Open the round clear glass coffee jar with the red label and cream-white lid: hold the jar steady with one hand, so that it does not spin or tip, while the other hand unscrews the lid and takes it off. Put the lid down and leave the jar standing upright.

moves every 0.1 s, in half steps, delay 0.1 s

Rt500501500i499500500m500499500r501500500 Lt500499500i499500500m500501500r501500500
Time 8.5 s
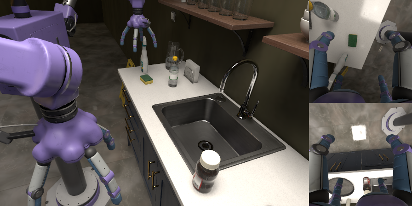C534 R459600322500600500551500586195t500390679i609500679m500609679r391500679 L477598565500600500487500401196t500610679i610500679m500390679r390500679

R503502500503500497500t500512500i488500500m500488500r512500500 L502502489494498500500t500488500i488500500m500512500r512500500
R507508501505498491500 L506508471483496501500i488500500m500512500r512500500
R516516503510498485500t500510499i489500499m500489499r511500499 L513514445467492501500t500490500i489500500m500511500r511500500
R526522507515498476500t500506499i490500499m500490499r510500499 L520518422452488501500t500494500i489500500m500511500r511500500
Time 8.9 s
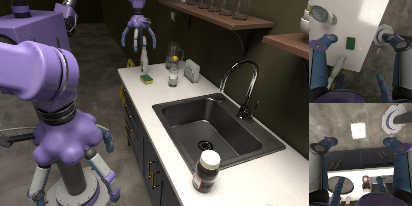C534 R461601323504600503550496587176t500402679i598500679m500598679r402500679 L478599561499600492489492401177t500598679i598500679m500402679r402500679

R532526509519498472500t500505500i489500500m500489500r511500500 L528516410442484500500t500495500i489500500m500511500r511500500
R536528510521498470500t500505500i489500500m500489500r511500500 L530510407438480502500t500495500i489500500m500511500r511500500
R542530513521502473500t500507500i494500500m500494500r506500500 L532502414436474503500t500493500i489500500m500511500r511500500
R545532512521504473500t500508500i496500500m500496500r504500500 L536496422438470504500t500492500i489500500m500511500r511500500
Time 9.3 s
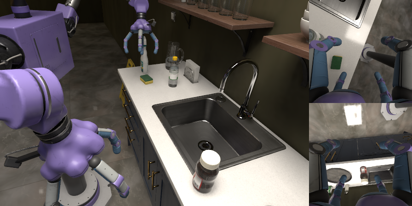C534 R468607325524596516546474585156t500409679i585500679m500585679r415500679 L483602540501588453502453412157t500591679i585500679m500415679r415500679

R544532514524508473500t500501501i493500501m500493501r507500501 L540490432438466507500t500492500i489500500m500511500r511500500
R546534514527510475500t500511501i477500499m500477499r523500499 L544488440437460512500t500491500i489500500m500511500r511500500
R545534512528512480500t500503500i501500500m500501500r499500500 L545490454439458516500t500491500i488500500m500512500r512500500
R542532513529514482500 L543494471442458518500t500491500i488500500m500512500r512500500
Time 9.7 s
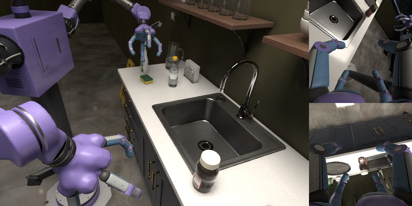C534 R478614328542586530544452576132t500419680i571500679m500571679r429500679 L492599525512560421527421444132t500580679i572500679m500428679r428500679

R541532511532516485500i512500500m500512500r488500500 L541496477442456524500t500491500i488500500m500512500r512500500
R542534510535520488500 L540502484437452530500t500490500i488500500m500512500r512500500
R545534512539522489500 L538510493433448537500t500489500i488500500m500512500r512500500
R543536511542522491500 L530518496435450542500t500488500i494500500m500506500r506500500
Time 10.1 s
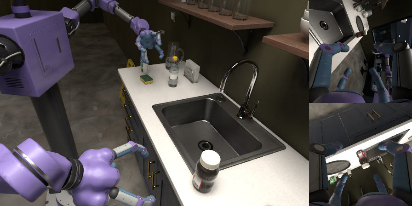C534 R488620331555571543546431555145t500417679i582500679m500582679r418500679 L501598521532527409555417495105t500568679i557500679m500443679r443500679

R542534510543522493500 L521522497438454541500t500488500i496500500m500504500r504500500
R541532511542520494500 L514520499446462538500t500496500
R538528511541518496500 L508516497453468533500t500492498i486500496m500514496r514500496
R540530508544518498500 L505512491460472528500t500497499i498500499m500502499r502500499
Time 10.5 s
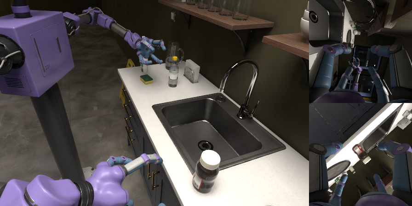C534 R497626334565553554548416524146t500417679i582500679m500582679r418500679 L506601521555503417570444544088t500556679i551500679m500449679r449500679

R545532510548518499500 L505506488462474525500t500487497i485500496m500515496r515500496
R549532513551518499500 L509498489466474521500t500498501i506500502m500494502r494500502
R554532515551518499500 L513490491471474515500
R557530517548514499500 L521484494481476510500
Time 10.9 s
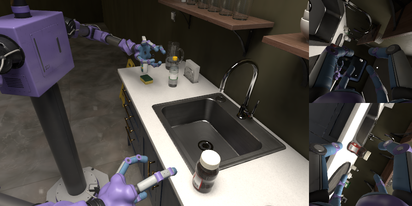C534 R507632337573531561549414486146t500417679i582500679m500582679r418500679 L508601519571493430566472569073t500548678i544500678m500456678r456500678

R560530520544512498500 L530480496488476508500
R561530524540510500500 L540480500495476506500
R561530524535508499500 L549480505502474504500
R558526524527504499500 L560484513509472505500
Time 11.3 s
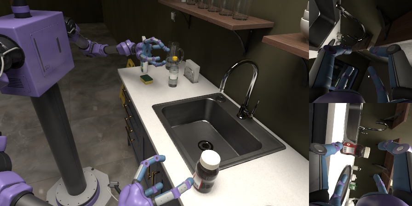C534 R520638341578511562546423456146t500417679i582500679m500582679r418500679 L515597519582492444554481582081t500550679i550500679m500450679r450500679

R551522523517502499500 L572488515513472509500
R537516519511502499500 L572496512519474511500
R526514512506502500500 L566502509522480514500
R515508507 L551506505521486513500
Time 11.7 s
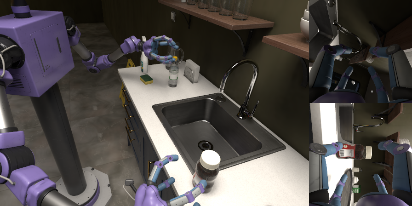C534 R529642345579502561544429445146t500417679i582500679m500582679r418500679 L530595522592503460539475588081t500550679i550500679m500450679r450500679

L540506503515490510500
L521504500510494506500
L508502499
L502502501
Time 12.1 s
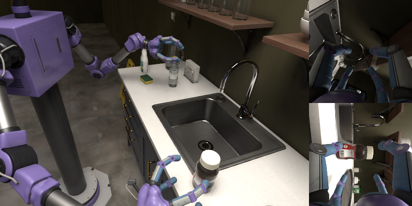C534 R531642346579502561544429445146t500417679i582500679m500582679r418500679 L537596522593512466536468587081t500550679i550500679m500450679r450500679

hold
hold
R507504504
R518510513
R533516526502500501500
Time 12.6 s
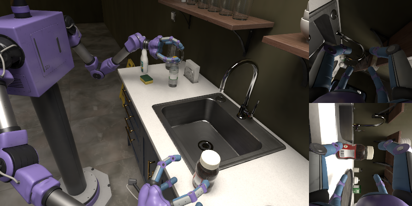C534 R532643347579502561544429445146t500417679i582500679m500582679r418500679 L537597522593512466536468588081t500550679i550500679m500450679r450500679

R545522536
R554520544
R556518546
R554512541500502500500
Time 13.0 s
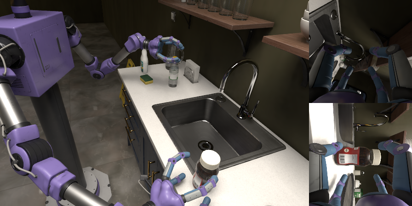C534 R542647354579502561544430445146t500417679i582500679m500582679r418500679 L537597523593512466536468588081t500550679i550500679m500450679r450500679

R546508535t500504500i499500500m500499500r501500500
R535504527t500508500i495500500m500495500r505500500
R526502519t500506500
R515502510t500502500i495500500m500495500r505500500
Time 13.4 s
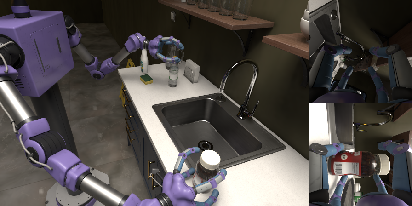C534 R551649361579501561544430444137t500423679i580500679m500580679r420500679 L537597523593512466536468588081t500550679i550500679m500450679r450500679

R506502505i495500500m500495500r505500500
R500504500i495500500m500495500r505500500
R498506499t500497500i495500500m500495500r505500500
R498506499i495500500m500495500r505500500
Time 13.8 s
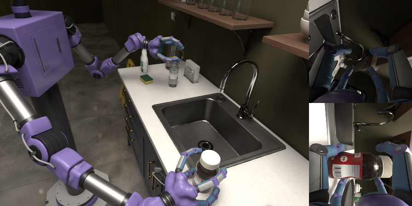C534 R552649362579502561544430444131t500423679i574500679m500574679r426500679 L537597523593512466536468588081t500550679i550500679m500450679r450500679

R500506500t500497500i495500500m500495500r505500500
R500504500i495500500m500495500r505500500
R500504500i495500500m500495500r505500500
Ri495500500m500495500r505500500
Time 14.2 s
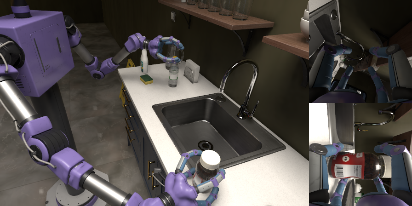C534 R552650362579502561544430444129t500420679i568500679m500568679r432500679 L537597523593512466536468588081t500550679i550500679m500450679r450500679

R500504500i495500500m500495500r505500500
Ri495500500m500495500r505500500
Ri495500500m500495500r501500500
Ri495500500m500495500r499500500
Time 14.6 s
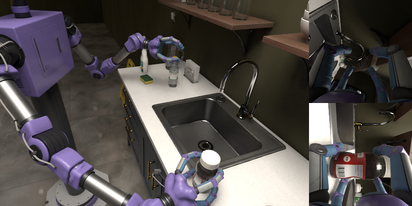C534 R552651362579502561544430444123t500420679i563500679m500563679r436500679 L537597523593512466536468588081t500550679i550500679m500450679r450500679

Rt500501500i499500500m500499500r501500500
Rt500510500i488500498m500488498r514499498
Rt500522498i472500492m500472492r530499493
Rt500531495i458500485m500458485r544499485
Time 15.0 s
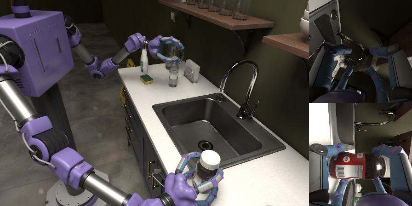C534 R552651362579502561544429444113t500426679i560499679m499559679r438501679 L537597522593512466536468588081t500550679i550500679m500450679r450500679

Rt500526494i457502483m501458483r542498484
Rt500524495i459505484m504460484r534493487
Ri461507485m506461485r530489489
Ri461508486r530488489
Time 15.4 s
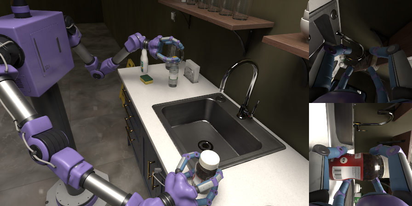C534 R552650362579501561544429444100t500435678i555495677m496554677r449507676 L537597523593512466536468588081t500550679i550500679m500450679r450500679

R500504500i461509486m507461485r530487489 L509502492503504503500
R500494503i461510486r530486489 L520502480509508508500
R499480510i462512485m508462484r531486488 L537506460520518517500
R496470520i463515485m510464485r532486487 L551508438530530523500
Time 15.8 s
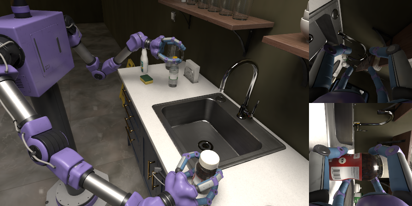C534 R552648363579502561544429444095t500436678i552492677m495551677r448506677 L540597520591517463541465584081t500550679i550500679m500450679r450500679

R493464544500498500500i466518486m513466486r533486487 L555512424539538526500
R489466570501496498500i466519486m514467486r533486487 L554514417544542525500
R485474590501496498500i466520486m515466486r533485487 L545516417546542524500
R483482599501494498500 L538520419544542522500
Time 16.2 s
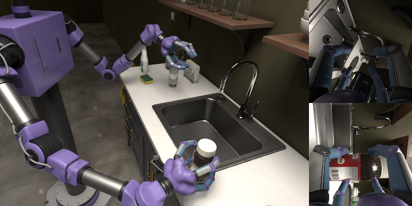C534 R551643374579502562545430445093t500437678i551491676m493550677r448505677 L551601503573545449568454556081t500550679i550500679m500450679r450500679

R483486602500492500500i465522486m516466486r532483487 L530520423544540520500
R483492602500492500500 L523520425545540518500
R483494602500492500500t500519496i465524485m517466485r532482487 L512518428547540516500
R483496602500492500500 L504516432545540515500
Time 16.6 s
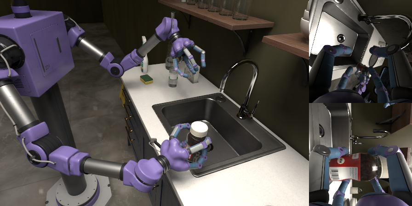C534 R547641396576502565547430447093t500437678i551491676m493550677r448505677 L556607486549571449586452516081t500550679i550500679m500450679r450500679

R485496603501492498500i465526485m519466485r532481487 L498514435544540514500
R485500603500490500500r532480487 L494514437544540514500
R485498603500490500500i465527484m520466485r532479487 L487510439543542511500
R483498602500492500500 L482506442542544510500
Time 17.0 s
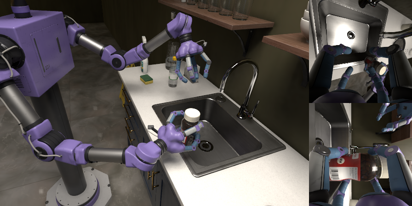C534 R544641418572502569550430449093t500437678i551492676m493550677r448504677 L554611472527589463589463474081t500550679i550500679m500450679r450500679

R485498600500492500500i464528484m521466485r532478487 L476504448539546510500
R484500598499492502500 L474504451536548510500
R486498586499492502500i464529483m522466484r531477486 L472504452535550509500
R488498572 L468502454530552508500
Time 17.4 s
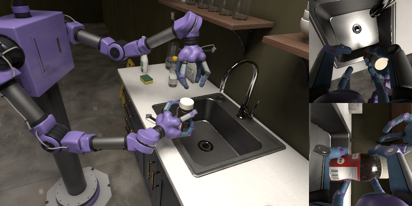C534 R541641439569502572553430452093t500436678i551492676m493550677r448504677 L549612462511598484575482436081t500550679i550500679m500450679r450500679

R491498553m524466484r531476486 L469500457525550508500
R493498539 L472502462516544509500
R496498523m525467484r531475486 L478502473510536506500
L484502481505526504500
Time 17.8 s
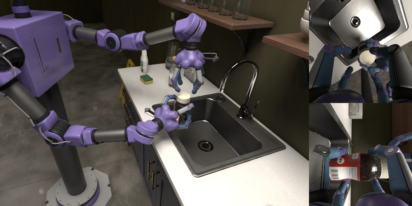C534 R540641450568502573553430453094t500436678i551492676m493549677r448503677 L542613454502600499548498412081t500550679i550500679m500450679r450500679

R500498500 L494500489502514501500
Rt499520495i465529484m527467484r531475486
hold
hold
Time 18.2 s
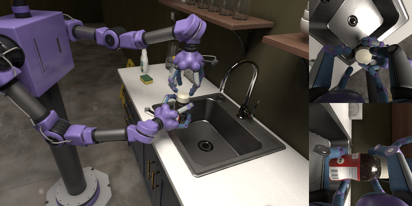C534 R540641451568502573553430453094t500436678i551492676m493549677r448503677 L540613452500600500539500408081t500550679i550500679m500450679r450500679

L492510493503500503500
L488520490505502504500
L489532491
L495538496
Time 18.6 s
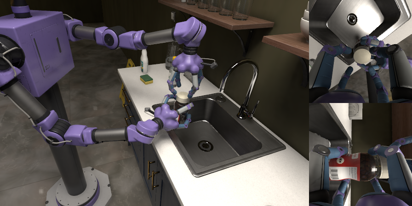C534 R540641450568502573553430453094t500436678i551492676m493549677r448503677 L539615451499600502539502408081t500550679i550500679m500450679r450500679

L500536500
L500522500
L500510500
hold
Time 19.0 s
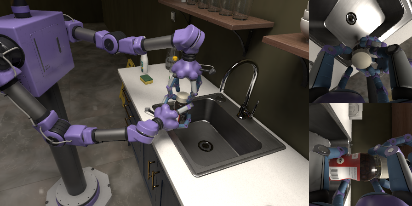C534 R540641450568502573553430453094t500436678i551492676m493549677r448503677 L538622450499600502539502408081t500550679i550500679m500450679r450500679

hold
Rt499521495m528468484 L499500502t500495500i495500500m500505500r505500500
hold
Lt500495500i495500500m500505500r505500500
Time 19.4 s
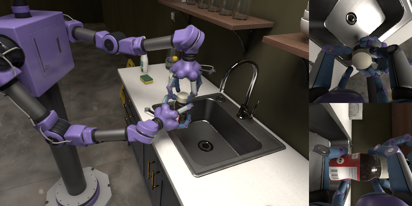C534 R540641450568502573553430453094t500436678i551492676m493549677r448503677 L538622451499600502539502408076t500548679i548500679m500452679r452500679

Lt500495500i495500500m500505500r505500500
Rt499521495r532475485 L500500500t500499500i495500500m500505500r505500500
Li495500500m500505500r505500500
Li495500500m500505500r505500500
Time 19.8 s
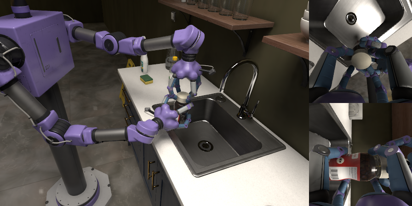C534 R540641451568502573553430453094t500436678i551492676m494549677r448503677 L538622450499600502539502408067t500545679i542500679m500458679r458500679

Li495500500m500505500r501500500
Li499500500m500505500
Lm500506499
Lt500491497i488500495m500510495r513500495
Lt500477490i467500484m500529484r533500484
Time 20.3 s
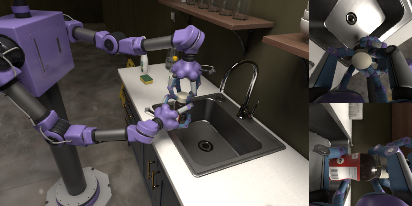C534 R540641450568502573553430453094t500436678i551492676m494549677r448503677 L538622450499600502539502408062t500545679i539500679m500464679r459501679

Lt500465482i452500470m500545471r548499470
Lt500463480i449500466m500548467r551499467
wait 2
L500498500503488500500
Rt499521495i466529484r533475484 L500498500503474500500
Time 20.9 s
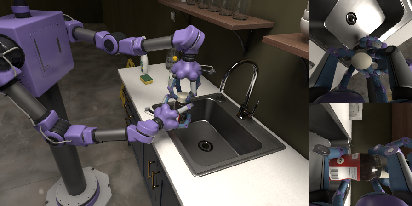C534 R540641451568503574554430453094t500436678i551492676m494549677r448503677 L538622450499600502539502408058t500542678i538500678m501465678r461500678

R500498500500500500500t499521495 L500498500501460498500
Rt499521495 L499498502498446499500m496548467r549503468
Rt499521495 L499498502501430498500i449497467m493548468r548505469
Rt499521496i466529485 L498498499501418498500
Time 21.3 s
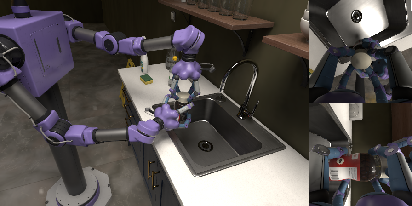C534 R540641451566503575555430454093t500436677i551493676m494549677r448503677 L538622450499600502566503425058t500542678i539503678m505465678r463497678

Rt499521495 L498498499501410498500
Rt499521495 L498498499501404498500i449498466
Rt499521495 L498498499501402498500
Rt499521495 L500498497503400497500
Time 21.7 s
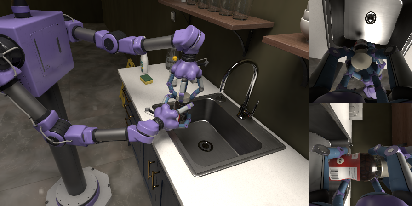C534 R540641451567503574554430454093t500436677i551493676m494549677r448503677 L538622450498600502598503482058t500542678i538499678m500465678r461500678

Rt499521495r533475484 L500498497503400497500
Rt499521495 L500498497501400496500
Rt499521495 L501498498501402496500
Rt499521496m527469485 L503498497503402497500
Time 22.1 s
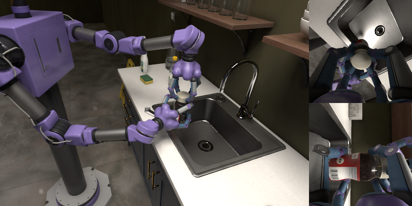C534 R540641451567502574553430453093t500436677i551493676m494549676r448503677 L538622449498600502585501553058t500542678i537499678m500465678r461500678

Rt499521495 L503498497503400497500
Rt499521495r534475484 L501498498503400497500
R498500499t499521495 L503498500503400497500i450501467m498548468r550501468
Rt498521495 L503498500503400497500
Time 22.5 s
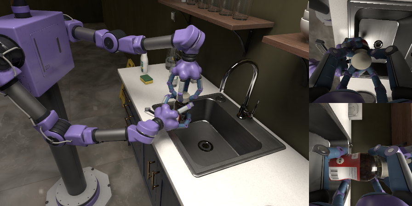C534 R540640451567502574553430453094t500436677i551493676m494549676r448503677 L538622449498600501528500596058t500542678i537499678m500465678r461501678

Rt498521495 L503498500503402497500
Rt498521495 L504498501503402497500
Rt498521495 L504496501503400497500
Rt498521495 L503496503503400497500r551500467
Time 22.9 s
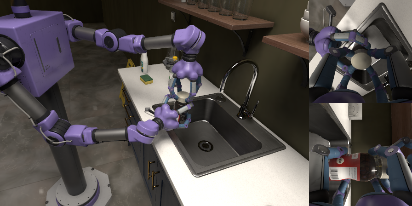C534 R540641451567502574554430453094t500436677i551493676m494549676r448503677 L539622449498600501456499590058t500542678i537499678m500465678r461501678

Rt498521496 L503496503503402497500
Rt498521496i466528485 L502498504504402498500
Rt498521495 L500496503504402498500
Rt498521495 L500496503503402497500
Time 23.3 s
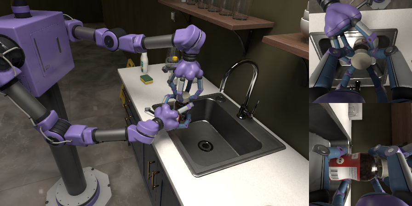C534 R540641451567502574554430453094t500436678i551493677m494549676r448503677 L539622449499600501407498538058t500542678i537499678m500465678r461501678

Rt498521495 L500498503503404497500
Rt498521495 L500498503501406498500
Rt498521495 L499496504503406500500
Rt498521496 L499496504504404498500
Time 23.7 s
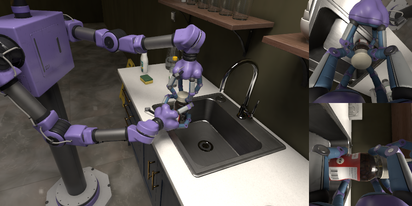C534 R540641451567502574554430453094t500436677i551493677m494549676r448503677 L539621450499600501405500468058t500542678i537499678m500465678r461501678

Rt498521496 L499496504503404497500
Rt498521495 L496500502501406498500
Rt498521495 L499498502501406498500
Rt498521495 L497494500501410498500
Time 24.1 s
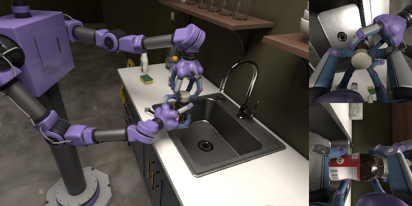C534 R540641451568503574554430453094t500436677i551493677m494549676r448503677 L539621450499600502448501414058t500542678i537499678m500465678r461501678

Rt498521495 L497490500501424498500t500465482i450502467r551499467
Rt498521495 L499492502501444498500
Rt498521495 L500494500501472498500
Rt498521495 L498498499500492500500
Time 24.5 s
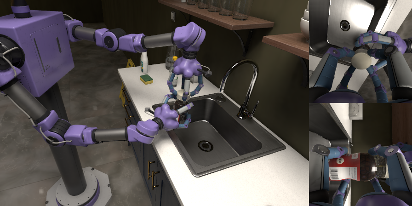C534 R540641451568503574554430453093t500436677i551493677m494549676r448503677 L539619451499600503496503400058t500542678i537499678m500465678r461501678

Rt498521495
Rt498521495
Rt498521495 L500496503
Rt498521495 L502484507501498498500
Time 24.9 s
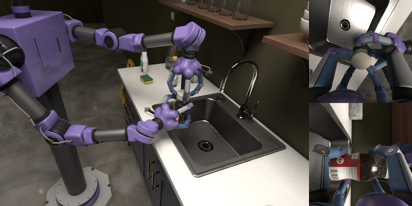C534 R540641451568502574554430453093t500436677i551493677m494549676r448503677 L539619450499600503497503400058t500542678i537499678m500465678r461501678

Rt498521495 L506472518503498500500
Rt498521495i466529484m527469485 L514460542506498500500
R500498494t498521495i465529483r533475484 L523460568506500500500i451503467m499547468r551497466
R502498483t498522495 L527478582499504502500
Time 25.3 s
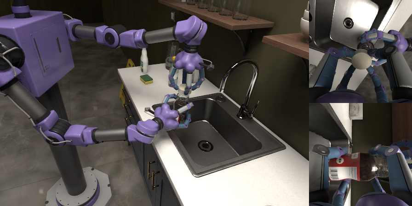C534 R540641450568503574554430453093t500435677i552493677m495548676r449503677 L541613457499600505498505400058t500542678i537500678m500465678r461501678

R506498466t498522495 L529504591493510505500
R511498441499502502500t498522495 L525532590488516505500
R514496422499504502500t498522495 L517552584485518505500
R515496410499506502500t498522495 L509566579485520503500
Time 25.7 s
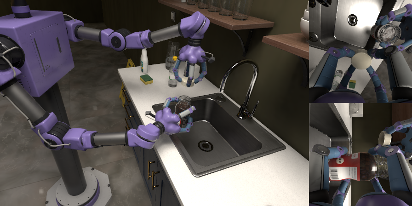C534 R541641441568503573554430453093t500435677i552493677m495548676r449503677 L547615475497600499489498401058t500542678i537500678m500465678r461500678

R517498407500506500500t498522495 L501570578484522500500
R517496404500506500500t498522495 L491574574486524498500
R518498402500508500500t498522495 L484572573489524498500
R518498402500508500500t498522495 L480570572491522498500
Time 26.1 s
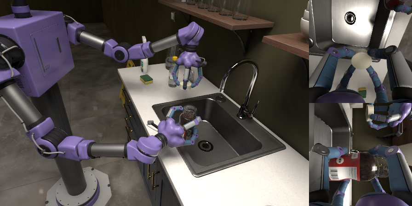C534 R544640421571504570552430451093t500435677i552493677m495548676r449503677 L547630491497599488473488405058t500542678i537500678m500465678r461500678

R517498404500508500500t498522495 L474566573494522495500
R517498404500508500500t498522495 L468566573498524493500
R516498402498508499500t498522495 L464564572502524491500
R516500402500508500500t498522495 L461560569505522491500
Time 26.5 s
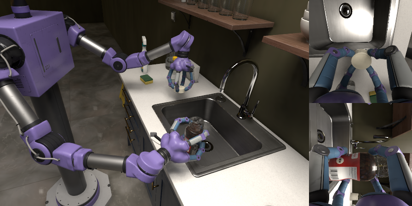C534 R548640399574504567549430449093t500435677i552493677m495548676r449503677 L541644506499599485456486411058t500542678i537500678m500465678r461500678

R517502404499508502500t498522495 L462558565509520492500
R517502404499508502500t498522495 L467556556515518495500
R519506405500506500500t498522495i464528483 L475554544517514499500
R516510414500506500500t498522495 L481548531514512502500
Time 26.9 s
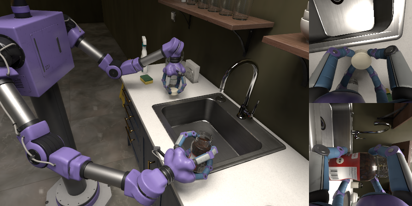C534 R551641378578504563547430447093t500435677i552493677m495548676r449503677 L534656520504600492443496418058t500542678i537500678m500465678r461500678

R513512427t498522495 L487542521512510505500
R510514445t498522495 L491532513508508507500
R507518461t498522495 L493520508505506504500
R505518476t498522495
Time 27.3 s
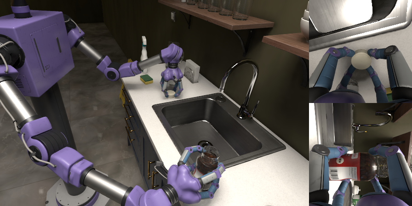C534 R554644364579503562546430446093t500435677i552493677m495548676r449503677 L531664524500600499437500422058t500542678i537500678m500465678r461500678

R503516484t498522495
R504514493499502502500t498522495 L500504500
R501510498t498522495
Rt498522495
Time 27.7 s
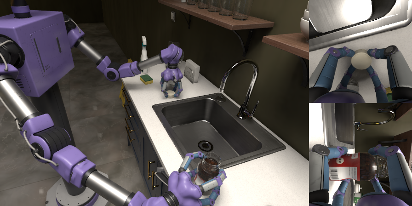C534 R554648361579504561546430446093t500435677i552493677m495548676r449503677 L531665525501600500437501423058t500542678i537500678m500465678r461500678

Rt498522496m526470486
Rt498522496
R500502500t498522496
R500498500t498522495 L500500500500500500500
Rt498522495
Rt498522495
Rt498522495
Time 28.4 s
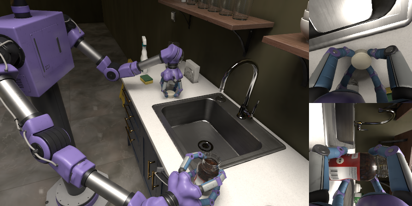C534 R554648361579504561546430445093t500435677i552493677m496548676r449503677 L531665525501600500437501423058t500542678i537500678m500465678r461500678

Rt498522495 L500500500
Rt498522495
Rt498522495
Rt498522495
R500500500t499519496i465520485m518471488r531483487 Lt500469485i456503474m497542474r545498472
R500502500t499508499i485509496m507488496r513495496 Lt500487495i480502492m499519492r521499491
Rt500499500i501500500m500501500r499500500 L500502500499500502500t500501500i500500501m500499500r500500501
R501504498t500497500i503500500m501503500r497499500 Lt500503500i502500500m500498500r498500500
R503504500500500500500t500495500i504501500m501504500r496498500 Lt500504500i504500500m500496500r496500500
R502504501t500486501i520504501m503523502r479496501 Lt500509500i513500499m500486500r489500499
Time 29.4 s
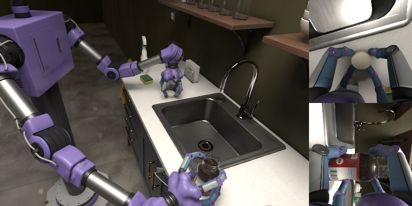C534 R554648361579504561546430445099t500433677i554493677m495551677r446505677 L531664525500600500437500423064t500546678i540500679m500462678r458500679

Rt500475500i527505501m504534501r466495500 Lt500509500i514500499m500484500r488499499
Rt500483500i523505501m504526501r471496500 Lt500503500i509500500m500489500r493500500
Rt500497500m502512500r488499500 L500500500i503500501m500496501
Rt500506501r499500501 Lt500498501m500500501
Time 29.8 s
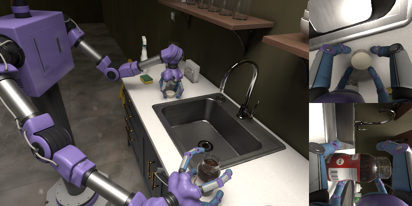C534 R554648361579504561546430445151t500411678i580498679m499582678r415500678 L531665525500600500437500423086t500553678i552500678m500448678r448500678

Ri502501500m501501500r503500501 Li499500500r501500500
Ri501501500 Li499500500m500501500
Rr501500500
hold
L498500499
R500498500
L497498497
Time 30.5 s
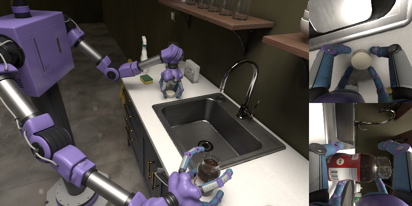C534 R554648361579504561546430445146t500417679i582500679m500583679r417500679 L531665525500600500437500423084t500552679i552500679m500448679r448500679

R500498500 L497490497500500497500
R498498499 L498478499501500493500
R494498495 L500462500503500487500
R485500490 L500448500503500481500
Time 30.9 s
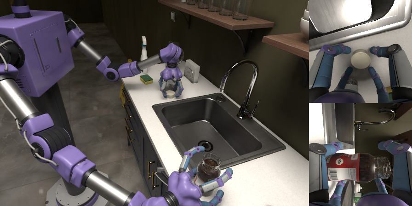C534 R554648361579504561546430445146t500417679i582500679m500583679r417500679 L530663524503600500437502423084t500552679i552500679m500448679r448500679

R473498479 L498440499503500479500
R462494470 L497440500503500479500
R453490462 L496448499503500481500
R444486457 L497454500503500484500
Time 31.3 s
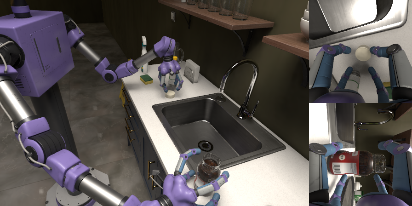C534 R549647357579504561546430445146t500417679i582500679m500583679r417500679 L531651524518598501438512423084t500552679i552500679m500448679r448500679

R443482456 L497466500502500489500
R447478457 L499476502501500493500
R461480469 L500488500
R473486479
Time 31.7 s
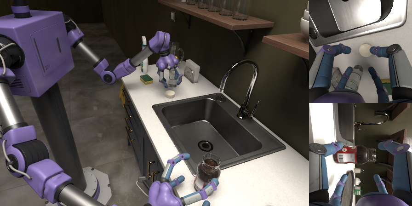C534 R537643348579505561546430445146t500417679i582500679m500583679r417500679 L530643524527596503439519423084t500552679i552500679m500448679r448500679

R485492490 L500500500500500500500
hold
hold
hold
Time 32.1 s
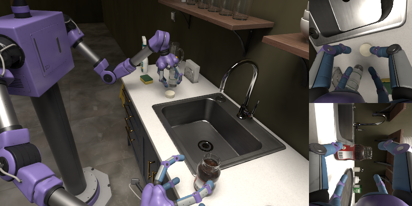C534 R533641345579504561546430445146t500417679i582500679m500583679r417500679 L530642524527596502439519423084t500552679i552500679m500448679r448500679

hold
hold
hold
hold
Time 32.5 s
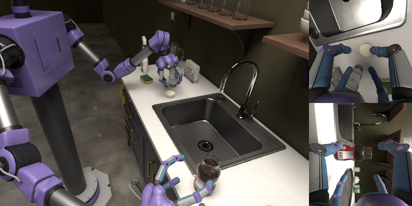C534 R534641345579504561546430445146t500417679i582500679m500583679r417500679 L530642524527596502439519423084t500552679i552500679m500448679r448500679

hold
hold
hold
hold
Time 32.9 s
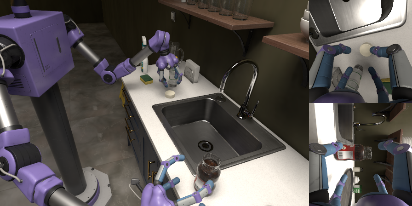C534 R534641345579504561546430445146t500417679i582500679m500583679r417500679 L530642524527596503439519423084t500552679i552500679m500448679r448500679

done
